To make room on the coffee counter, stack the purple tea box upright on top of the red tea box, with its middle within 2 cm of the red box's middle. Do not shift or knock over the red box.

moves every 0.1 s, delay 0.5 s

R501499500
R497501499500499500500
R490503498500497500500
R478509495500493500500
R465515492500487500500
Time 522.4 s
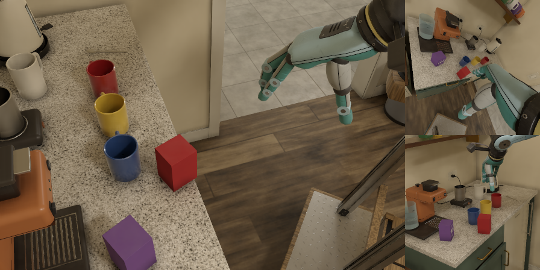C548 R538594353500600500410500545096t515488623i521606624m504606625r487607622l472604602e620525418

R456521490500483500500
R452525490500479500500
R453527490499478501500
R455528490499477501500
R459528491499477501500
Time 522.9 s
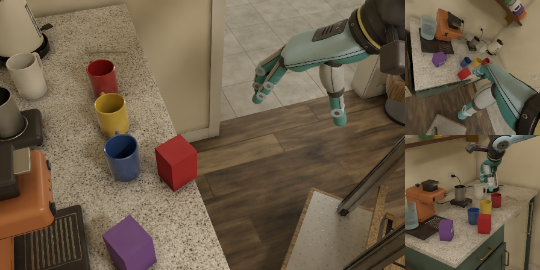C548 R535596352500600500409500542096t515488623i521606624m504606625r487607622l472604602e618526417

R461528492500476501500
R462528492500476501500
R464529492499476500500
R465531492499477500500
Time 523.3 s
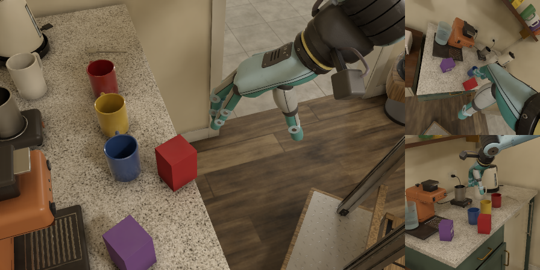C548 R519604348501600500402501520096t515488623i521606624m504606625r487607622l472604602e609529414

R465531493499477500500
R465533493499477501500
R464534493499477501500
R464538492499477500500
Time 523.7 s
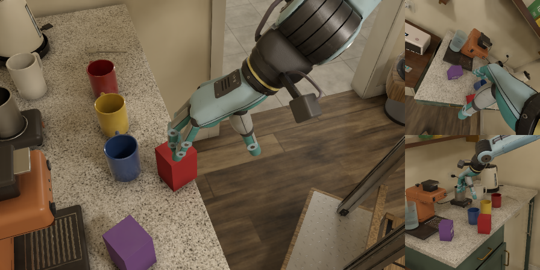C548 R505614345500600501400500492096t515488623i521606624m504606625r487607622l472604602e598534413

R462541492499477500500
R462544492499478500500
R462545492499480501500
R466543493499485501500
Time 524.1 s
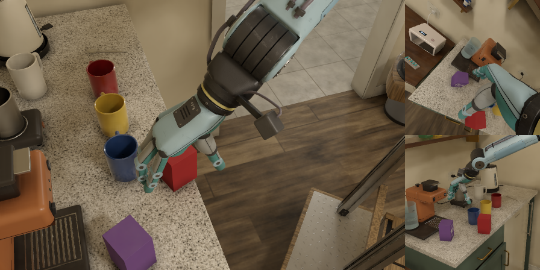C548 R492625343500600501406501466096t515488623i521606624m504606625r487607622l472604602e584541415

R471538494
R480530496
R487521497500499500500
R493512499
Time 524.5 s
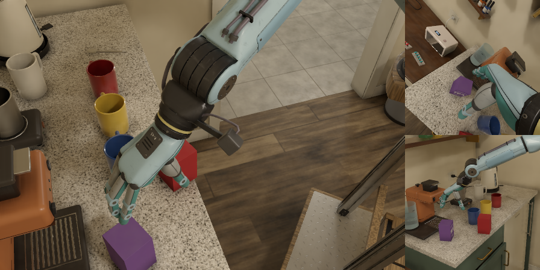C548 R479639340501600500419501441096t515488623i521606624m504606625r487607622l472604602e566556420

R497505499
hold
hold
hold
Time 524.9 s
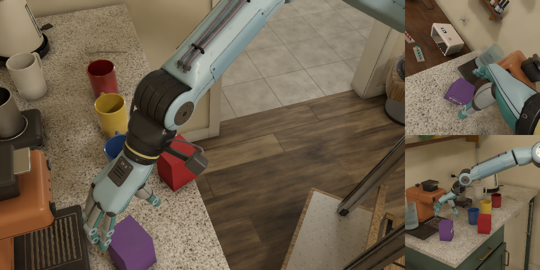C548 R469653337500600500427500431096t515488623i521606624m504606625r487607622l472604602e553572421

hold
hold
R502498500
R503497500
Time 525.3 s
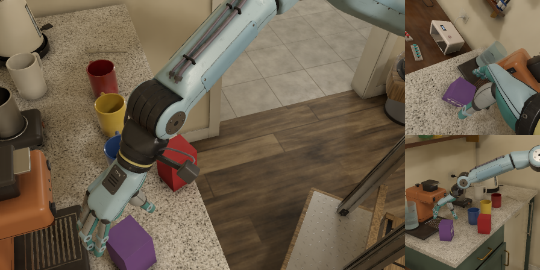C548 R466656337500600500428500431096t515488623i521606624m504606625r487607622l472604602e551576420

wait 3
R500504501t500502501i500499501m500498500r500498500l500499501
R500510502t500505501i500495501m500495500r500495500l500497502
R499519502t500504501i500495501m500495500r500495500
R500524501t500503501m500499500l500497502
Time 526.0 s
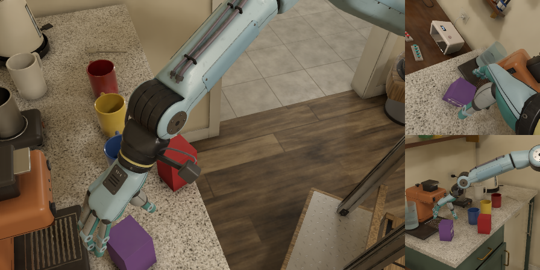C548 R467656337500600500428500431096t515488623i521606624m504606625r487607622l472604602e552575420

R500525501m500498500
R501522501r500499500
R501516501
R501510500
hold
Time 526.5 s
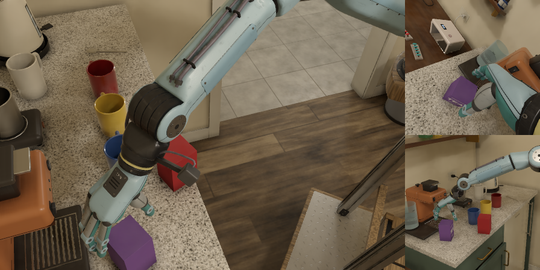C548 R466659337500600500428500431094t515492624i521601625m504602625r488602622l472602604e551577420

R501501500
hold
hold
Rt500502500i500496500m500496500r500497500l500499501
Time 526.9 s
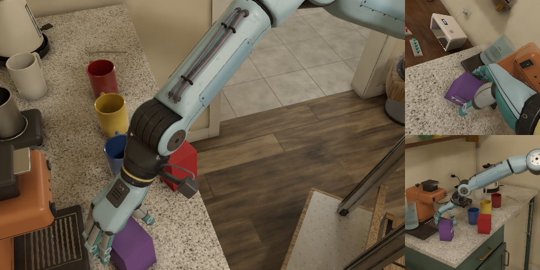C548 R466667337500600500428500431092t515493625i521600625m504600625r488601622l472600605e549580419

Rt500503500i500495500m500495500r500495500l500497501
Rt500503500i500495500m500495500r500495500l501496502
Rt500503500i500495500m500495500r500495500l500496502
Rt500503500i500495500m500495500r500495500l500495502
Rt500503500i500495500m500495500r500495500
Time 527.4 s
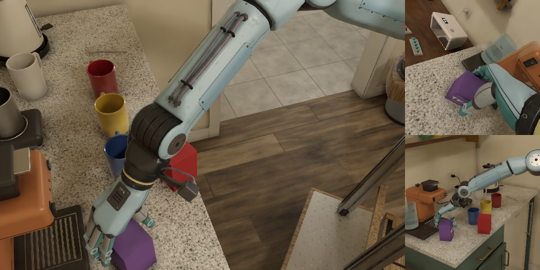C548 R466669337500600500428500431091t515494625i521600625m504600625r488600622l472600605e549581418

Rt500503499i500495500m500495500r500495500l500495501
Ri500495500m500495500r500495500l500495501
Rt500503500i500495500m500495500r500495500l500495500
Rt500506500i500495500m500495500r500495500l500495500
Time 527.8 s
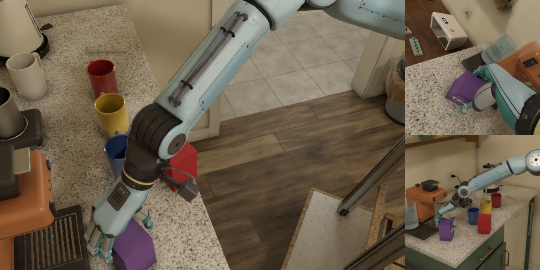C548 R466669337500600500428500431080t515498625i521593625m504593625r488594622l472594607e549581418

Ri500495500m500495500r500495500l500496500
Rt500505500i500495500m500495500r500495500l500495500
Rt500502500i500499500m499500500r500494500l500497500
Rt500507500i500498500m500500499r500496500
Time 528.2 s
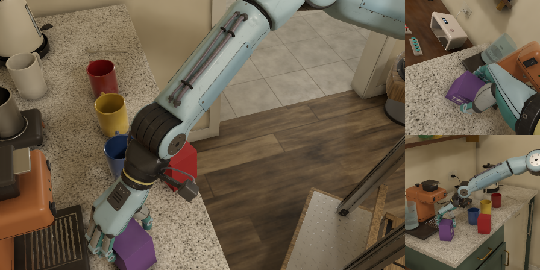C548 R466669337500600500428500431070t515502624i521586625m504587625r488587622l472587609e549581418

Rt500512500i500497500m500499500r500499500
Rt499514500i500495500m500498500
R501496501
R501491501i500493499m500496499l500499500
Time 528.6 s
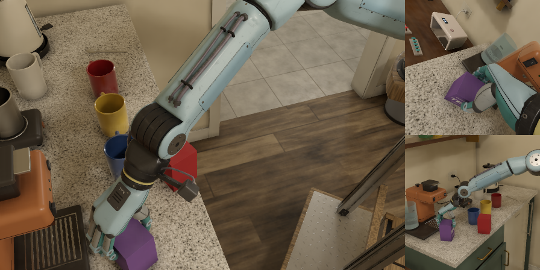C548 R466669337500600500428500431062t516505624i521582626m504582625r488582622l472580609e549581418

R501481500i500492499m500495499
R502468500e505488506
R502455501500501500500i500493500m500496500e507483507
R502445503
R504440509500502500500
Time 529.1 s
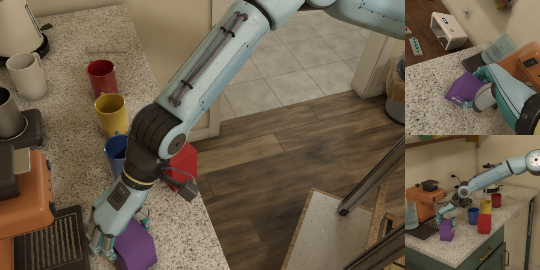C548 R466668337500600500428500431060t516507625i521582626m504583625r487582622l472580609e549581419

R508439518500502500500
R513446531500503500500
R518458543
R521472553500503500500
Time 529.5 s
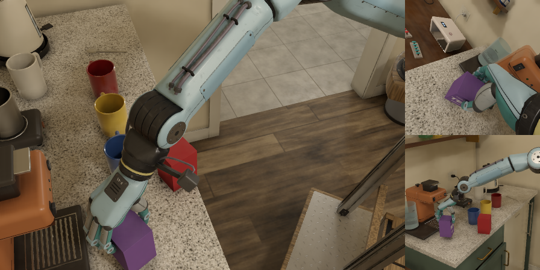C548 R466660338500600500427500431060t515507625i521582625m504582625r488582622l472579609e550577420

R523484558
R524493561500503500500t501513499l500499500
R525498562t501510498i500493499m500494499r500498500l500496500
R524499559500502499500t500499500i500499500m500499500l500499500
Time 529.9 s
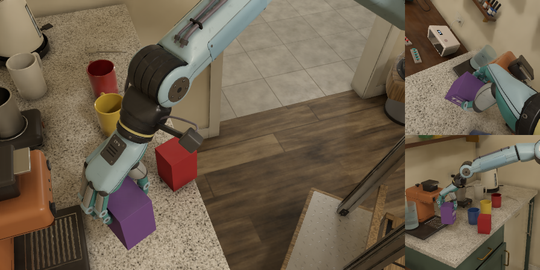C548 R468640343500600500426500433060t515507625i521582626m504582625r488582622l472579609e556566425

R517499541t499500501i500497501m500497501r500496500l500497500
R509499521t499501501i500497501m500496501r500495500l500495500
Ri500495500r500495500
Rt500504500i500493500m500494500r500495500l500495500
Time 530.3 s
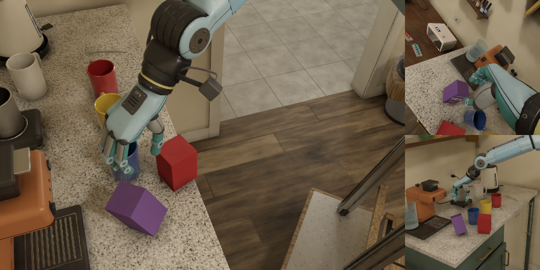C548 R475633361500600500424500435044t515518624i521575625m504578625r488580622l472579609e565553439

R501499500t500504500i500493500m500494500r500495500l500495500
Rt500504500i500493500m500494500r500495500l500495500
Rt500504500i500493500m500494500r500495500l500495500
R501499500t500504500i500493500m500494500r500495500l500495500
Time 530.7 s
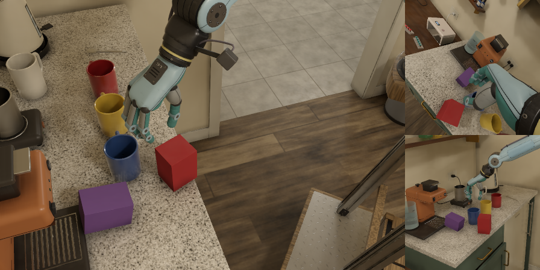C548 R481633377500600500423500437037t515521624i521571626m504574626r488576622l472574609e572547450

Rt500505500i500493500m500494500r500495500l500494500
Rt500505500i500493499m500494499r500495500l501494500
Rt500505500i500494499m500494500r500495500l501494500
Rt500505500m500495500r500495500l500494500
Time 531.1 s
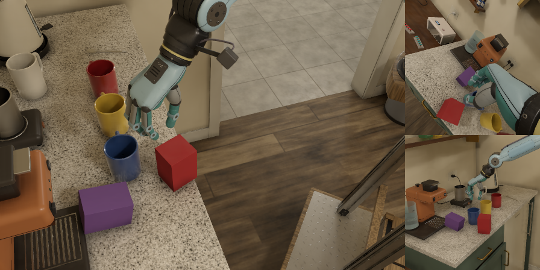C548 R482633377501600500423500437024t515526624i521562626m504567626r488570622l472568609e572547450

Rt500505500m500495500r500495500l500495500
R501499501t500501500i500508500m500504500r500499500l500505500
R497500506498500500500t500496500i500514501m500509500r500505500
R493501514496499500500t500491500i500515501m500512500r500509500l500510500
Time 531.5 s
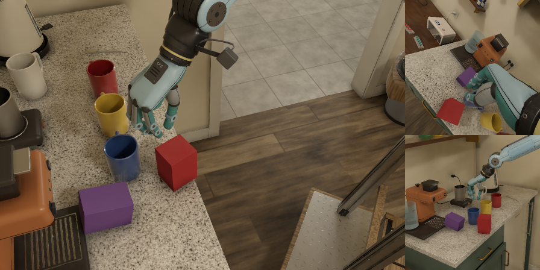C548 R482633377501600500423500437010t515531624i521554626m504559625r488563622l472560609e572547450

R484504527491498499500t500489500i500512500m500511500r500510500l500508500
R478506538486497498500t500489500i500510499m500511500r500510500l500510500
R474508546482497498500t500489500i500510500m500511500r500511500l500512500
R474508547481496498500t500489500i500511500m500511500r500511500l500514500
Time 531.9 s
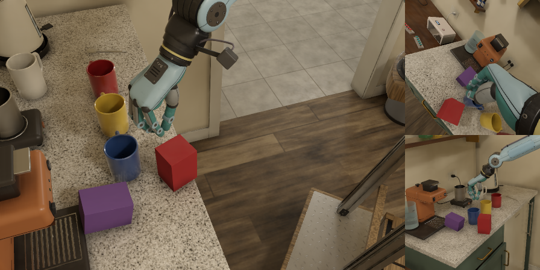C548 R481633377501600500423500437002t515536625i521552625m504554625r488558622l472556610e572547450

R476506543483497498500t500489500i500511500m500510500r500511500l500514500
R479505536487497499500t500489500i500511500m500510500r500511500l500512499
R485503526491498499500t500489500i500511500m500511500r500511500l501507499
R490503517t500488500i500511500m500511500r500511500l501506498
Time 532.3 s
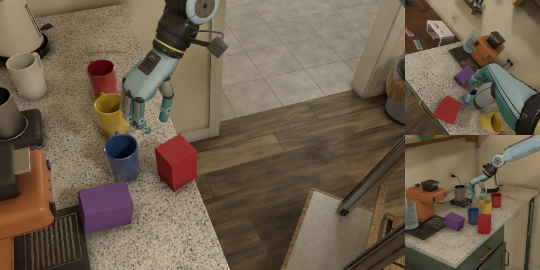C548 R477635384502600491424496435029t515525625i521569625m504569625r488570622l472568610e568553461

R496501509497500500500t500488500i500510500m500511500r500510500l501507498
R499500504499500500500t500489500i500510500m500511500r500510500l500509497
Rt500490499i500507500m500511500r500510500l499510496
Rt500492498i500508498m500509499r500508499l499509496
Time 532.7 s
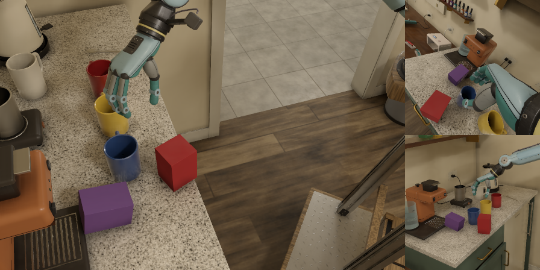C548 R468637398505596472426485434057t515511625i521583626m504583625r488584622l472586610e562570483

Rr500505499
Rm500502500
hold
hold
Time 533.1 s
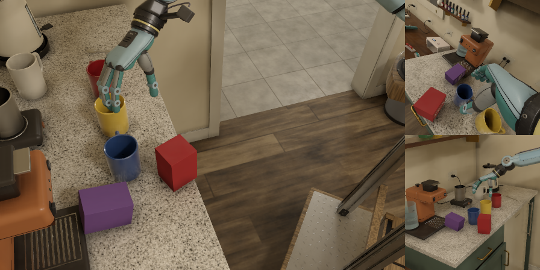C548 R466638403505594467427481435087t515496625i521598626m504598626r488598622l473596607e561576488

R501499497
hold
hold
hold
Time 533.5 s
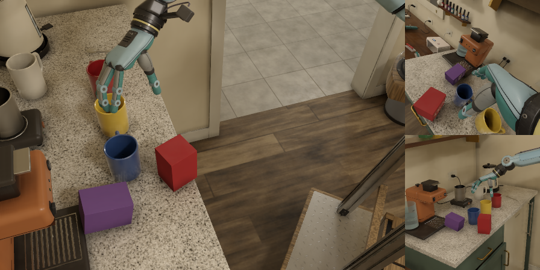C548 R466638403505594468427482434096t515488623i521602625m504606625r487606621l472603603e561576488

hold
hold
hold
hold
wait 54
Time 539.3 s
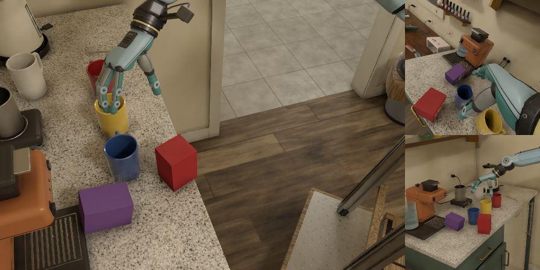C548 R466638402505594468427482434096t515488623i521602625m504606625r487606621l472603603e561576487

R502499496500503500500
R504500492499506499500
R505500485499511499500
R504502481498515499500
R503502478498519499500
R501504478498522498500
R500504478498523498500
R499504479498524498500
R499504481499524499500
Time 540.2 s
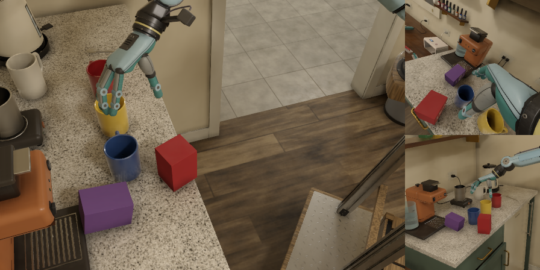C548 R466639400504594466423482439096t515488623i521602625m504606625r487606621l472603603e562573485

R498504482499523499500
R497504483499523499500
R497504483498523498500
R497504483498523499500
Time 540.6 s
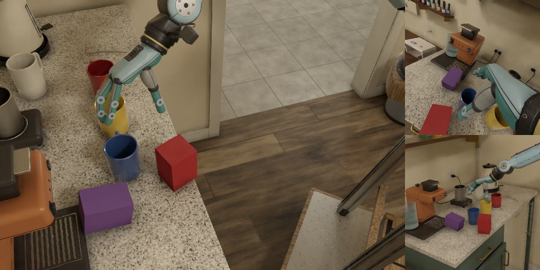C548 R466640393498593464410483460096t515488623i521603625m504606625r487606621l472603603e565561472

R497504484499523499500
R497505484499523498500
R496504484499524498500
R496505484499524498500
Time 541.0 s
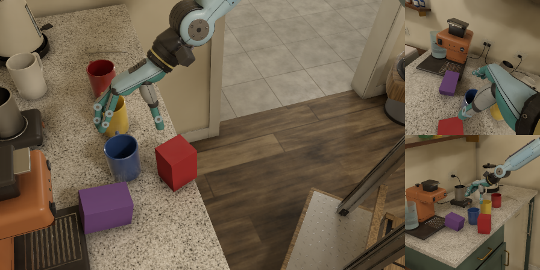C548 R465643386490592463402484486096t515488623i521603625m504606625r487606621l472603603e569550448

R496506483499524499500
R495506483499523499500
R495506483499523499500
R495507483499523498500
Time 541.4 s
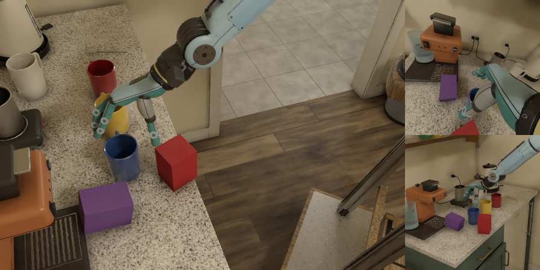C548 R463645381482592464402486514096t515488623i521603625m504606625r487606621l472603603e575547420

R495508482499523498500
R494509482499524498500
R493510483499524498500
R493510483499523498500
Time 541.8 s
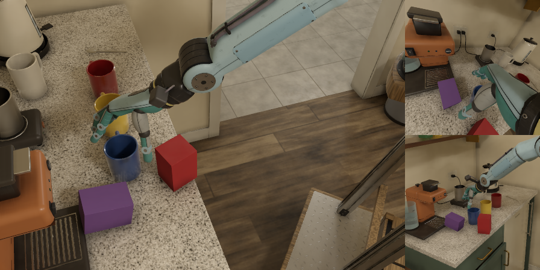C548 R461647376475591468409489541096t515488623i521603625m504606625r487606621l472603603e581555391

R492511484498523498500
R491512485498523499500
R490514486498522499500
R490514487499519499500
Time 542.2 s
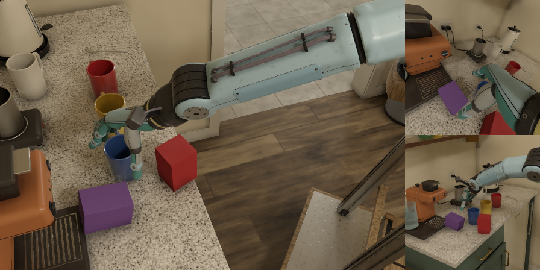C548 R458649371469591474424493564096t515488623i521603625m504606625r487606621l472603603e586572369

R490513489499515499500
R491512493499510499500
R493510495
R496507498
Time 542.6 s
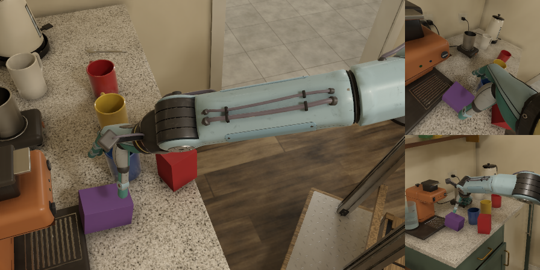C548 R455653365465592481444496583096t515488623i521603625m504606625r487606621l472603603e584590359

hold
hold
hold
hold
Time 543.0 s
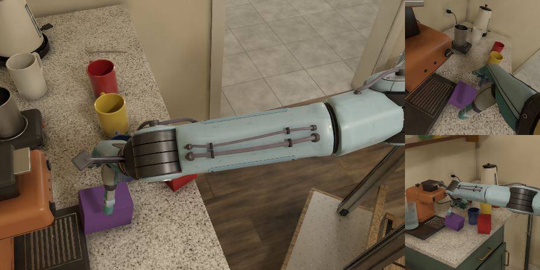C548 R451658361463592487462497592096t515488623i521603625m504606625r487606621l472603603e577603360

hold
R501498501
R501498503
hold
R501498502
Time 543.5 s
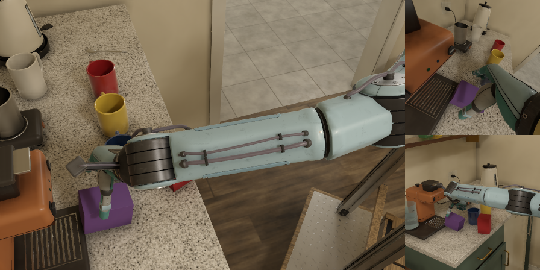C548 R450660361463592487463498593096t515488623i521604625m504606625r487606621l472603603e575605361

hold
hold
hold
hold
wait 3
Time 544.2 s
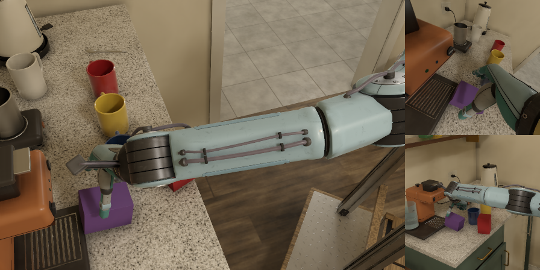C548 R449660361463592487463498593096t515488623i521604625m504606625r487606621l472603603e575605361

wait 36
R500504500t500506502i500499501m500499500r500498500l500499501
R499510500t500507502i500496501m500495500r500494500l500496502
R497519499i500495501
R495524498i500497500m500495500r500496500l500499501
R495525498t500502500i500499500m501500500
R496523498t500507501i500497500m500499500
R498516499t500499500i501500500l500499500
R499511500t500502500i500498500m500498500
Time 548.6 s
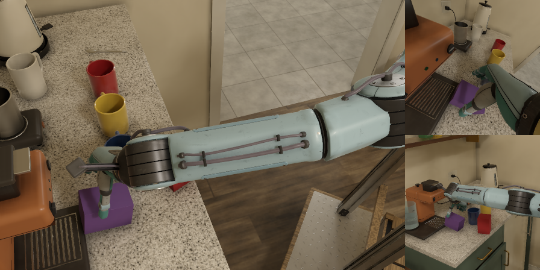C548 R449662361463592487463498593094t515493625i521601625m504603625r488602621l472600604e574606361

R500505500t500496499i500502500
hold
hold
hold
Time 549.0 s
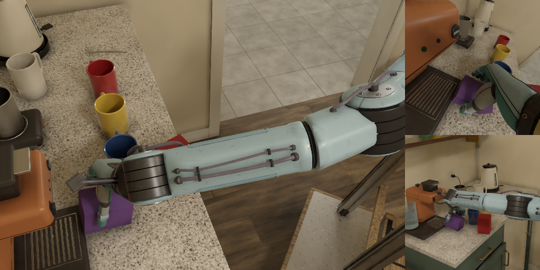C548 R447671360463592487463498593086t515498625i521597626m504601625r488600621l472599605e572612362

Rt500503500i500497500m500497500r500496500l500496502
Rt500505500i500496500m500495500r500494500l500495502
Ri500496500m500495500r500494500l500495502
Rt500504500i500497500m500495500r500494500l499495501
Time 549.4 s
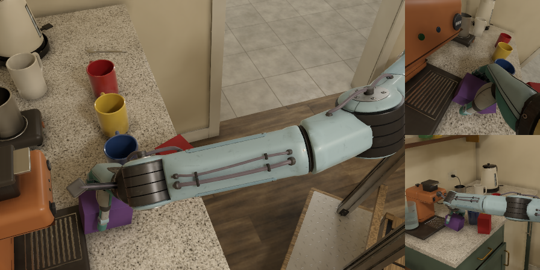C548 R447673360463592487463498593090t515495625i521599626m504599625r488600621l473596607e571614363

Rt500504500i500497500m500495500r500494500l499496500
Rt500504500i500497500m500495500r500494500l500496500
Rt500504500i500497500m500495500r500494500l500496500
Rt500504500i500497500m500495500r500494500l500495500
Rt500504500i500497500m500495500r500495500l500496500
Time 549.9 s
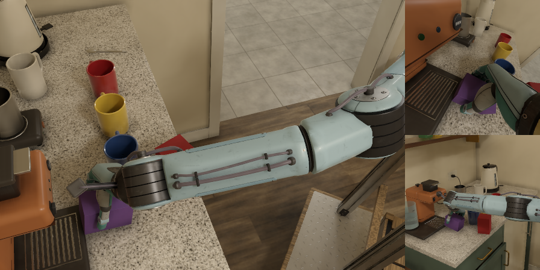C548 R447673360463592487463498593080t515499625i521595626m504594625r488593621l473590609e571614363

Rt500501500i500497500m500495500r500495500l500496500
Rt500499500i500497500m500495500r500495500l500501500
Ri500496500m500495500r500500501
Rm500495500
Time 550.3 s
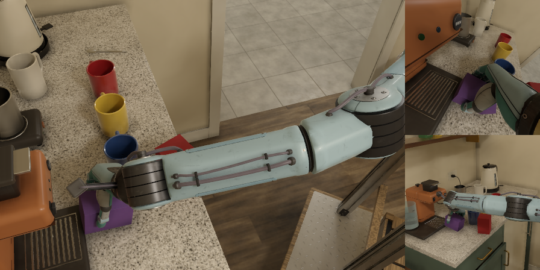C548 R447673360463592487463498593070t515504625i521591626m504588625r488585621l473583609e571614363

Ri500496500m500499500r500502500
Ri500496500
Ri500496500m500501500
Ri500496500
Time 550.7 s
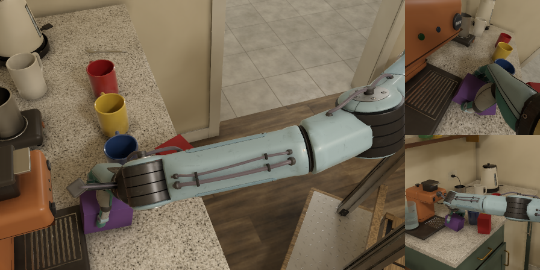C548 R447673360463592487463498593066t515504625i521587626m504582625r488580621l472581609e571614363

Ri500495500
Rt500504500i500499499m500499499
Rt500509500i500498499m500497499r500499500
Rt500513500i500496499m500497499
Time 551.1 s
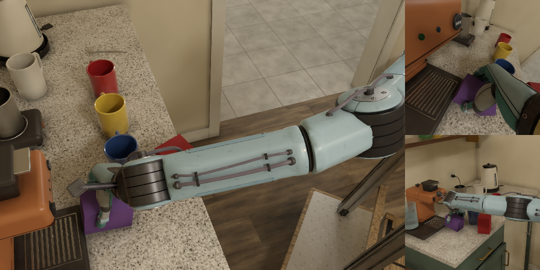C548 R447673360463592487463498593064t515503624i521582626m504581626r488582622l472582609e571614363

Ri500494500m500496500r500498500
Rt501512500i500492500m500495500
Rm500494500e498495502
Rr500498500e498490504
R502496501m500495499
R503492502
R506484503
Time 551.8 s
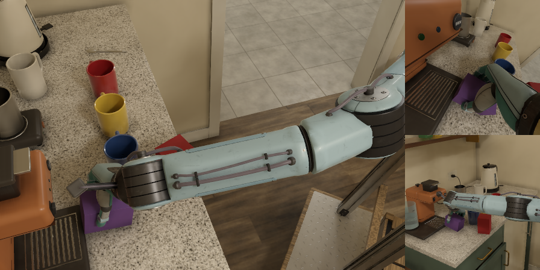C548 R447673360463592487463498593060t515506624i521581625m504581625r488581622l472582609e571614363

R510473505499500501500
R514465507497499504500
R518462509494498510500
R521463511492497515500
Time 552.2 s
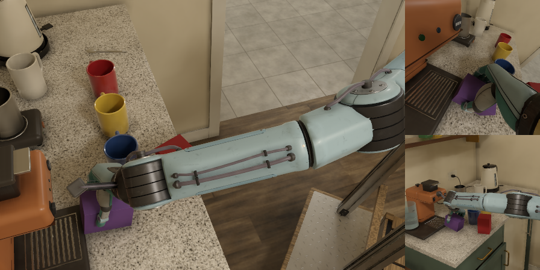C548 R447673360463592487463498593060t516505624i521580626m504580626r488580622l472582609e571612364

R522466512490496518500
R522470514489496519500
R521474514489497519500
R521476514489497519500
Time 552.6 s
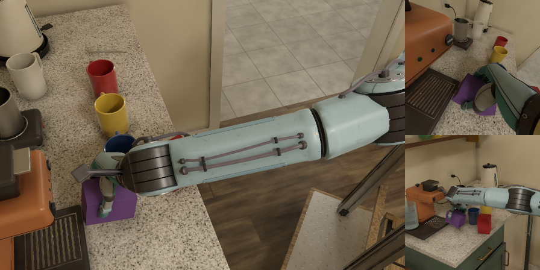C548 R450664361461591485462499593060t516505624i521580626m504580626r488580622l472582609e574605362

R520478514489497519500
R520480515488496519500
R520482515488496519500t499512500r500499500
R520483515488496519500
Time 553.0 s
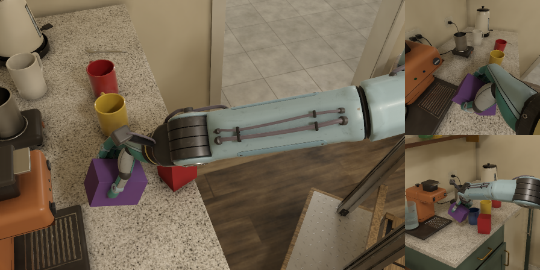C548 R456653365444578473458501591060t516505624i521580626m504580626r488580622l472582609e589591356

R521485515489496519500e508478510
R521486516489497520500
R521487517489496520500
R521489518488496519500
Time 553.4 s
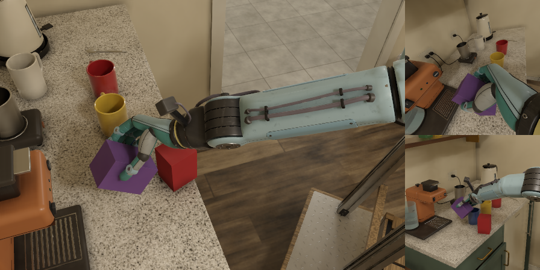C548 R462645369430559461454504589060t516505624i521580626m504580626r488580622l472582609e599581355

R522490520488496519500e490490512
R523493521488496519500
R525497522488496520500
R525501524489496519500
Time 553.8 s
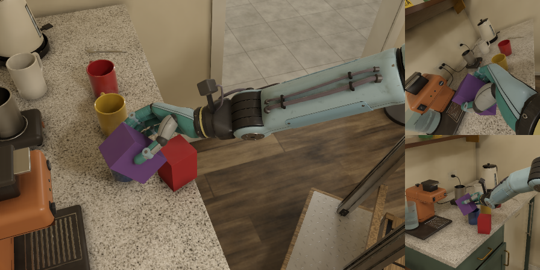C548 R468640374421536451449504586060t515505624i521580626m504580626r488580622l472582609e602572358

R527506524489496519500t501513500e483526492
R526510524490497516500e482531491
R525513522493497512500e485529491
R522513520496498508500
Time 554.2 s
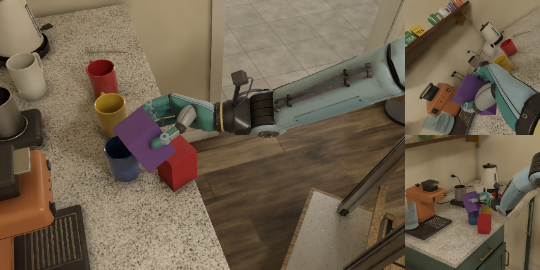C548 R475636380418511444444503583060t514505624i521580626m504580626r487580622l472582609e600569362

R517512515498499504500
R512509509
hold
hold
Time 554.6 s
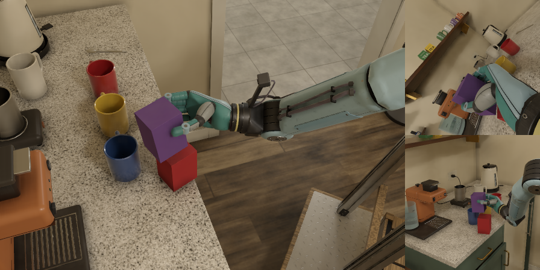C548 R484638388420487441440501580060t515505624i521580626m504580625r487580622l472582609e595576360

hold
R501499501
hold
hold
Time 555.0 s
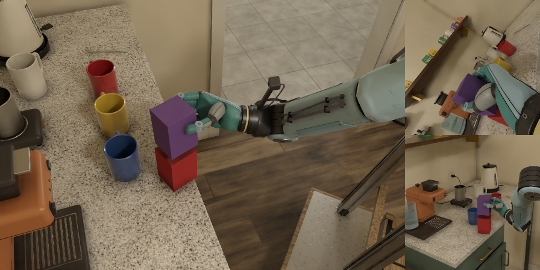C548 R490642393422482440439500580060t515505624i521580626m504580625r487580622l472582609e591582358

hold
R501500500
hold
Rt502513500
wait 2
R500502501500500501500
R500506501501499502500
R499510501501499503500
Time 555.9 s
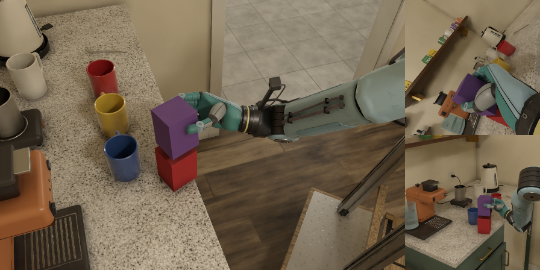C548 R490642393422482441439500580060t515505624i521580626m504580625r487580622l472582609e591583358

R499511500
R500510500501500502500
R501506500501500501500
R501503500
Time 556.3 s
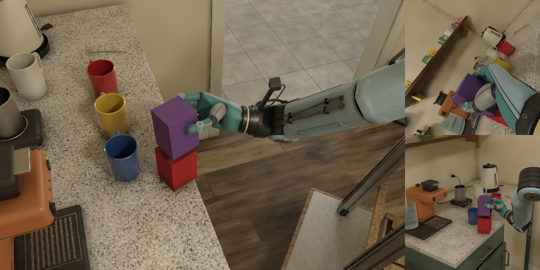C548 R490642393422481441439500580060t516505625i521580626m504579625r488580622l472582609e591583358

hold
hold
Rt499513500i499493499r500499500
hold
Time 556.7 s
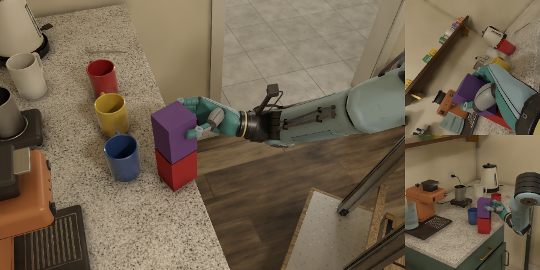C548 R489646393423480440439498579060t516505625i521580626m504579625r488580622l472582609e588588357

hold
R501499501t500506500i500497500m500498499
R501498501t501500500i501500500m500500501r500501500
Rt501500500i500501500m500501500l500501500e502501498
Rt501500500i500501500
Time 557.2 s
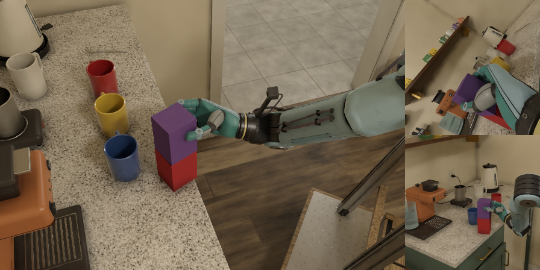C548 R489647393423480440439497579060t516505625i521580626m504579625r488579622l472582609e588590357

Rt500499500i500501500m500501499r500502500l500502500
Ri500501500m500501500l500502500
R504497503t500496500i500505500m500505500r500505500l500505500
R508494506t500493500i500512500m500512500r500512500l500509498
R515489512t500491500i500514500m500514500r500515500l501509497
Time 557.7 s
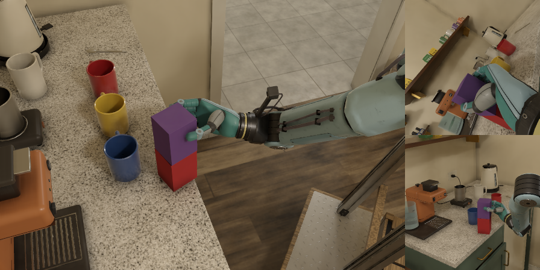C548 R489647393423480440439497579062t516503624i521581625m504580626r487580622l472582609e588590357

R522483517t499491499i500512500m500514500r500513500l501509497
R528473522t500493499m500512500r500510500l500508497e511477505
R532465524i500509499m500510500r500508500l500508496e515469507
R529458522r500507500l499506497e518463511
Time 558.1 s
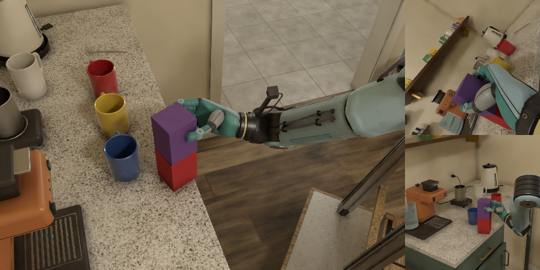C548 R489647393423480440439497579067t516501624i521583626m504583625r487583622l472586609e588590357

R524457518t500499500e519459514
R516464512e517466513
R510474508e512475510
R504485504e507486506
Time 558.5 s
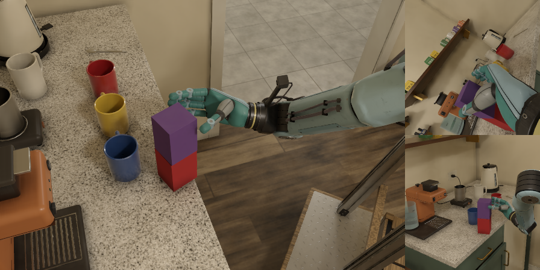C548 R496642398423480440439497579095t515490624i521599626m504601626r487600622l473598605e590585358

Re503494502
R501497500
hold
hold
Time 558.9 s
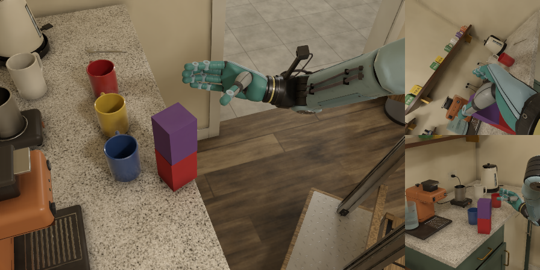C548 R504628405423480440439497579096t516487623i521606624m504606626r487607622l472604602e597572362

hold
hold
hold
R500499499
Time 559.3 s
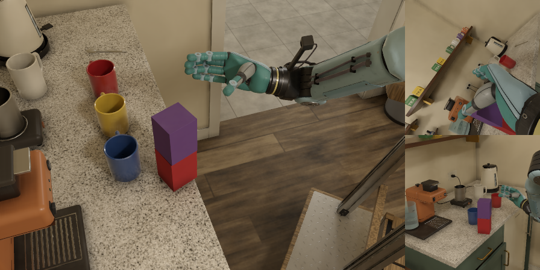C548 R505625406423480440439497579096t516488623i521606624m504606626r487607622l472604602e598568363

hold
hold
hold
hold
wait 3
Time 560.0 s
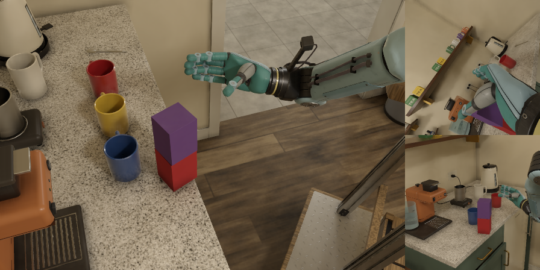C548 R505625405423480440439497579096t516488623i521606624m504606626r487607622l472604602e599568363

hold
hold
hold
hold
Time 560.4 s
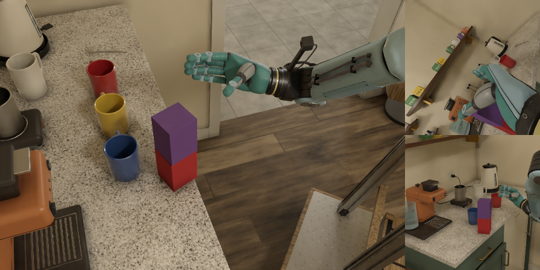C548 R505625405423480440439497579096t516488623i521606624m504606626r487607622l472604602e599568363

hold
hold
hold
hold
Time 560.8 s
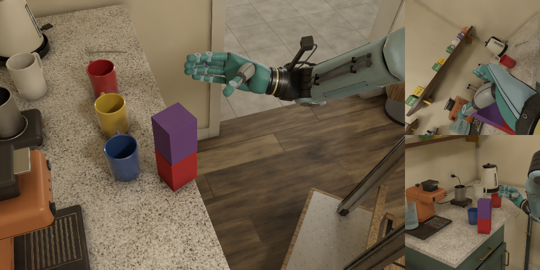C548 R505625405423480440439497579096t516488623i521606624m504606626r487607622l472604602e599568363

done
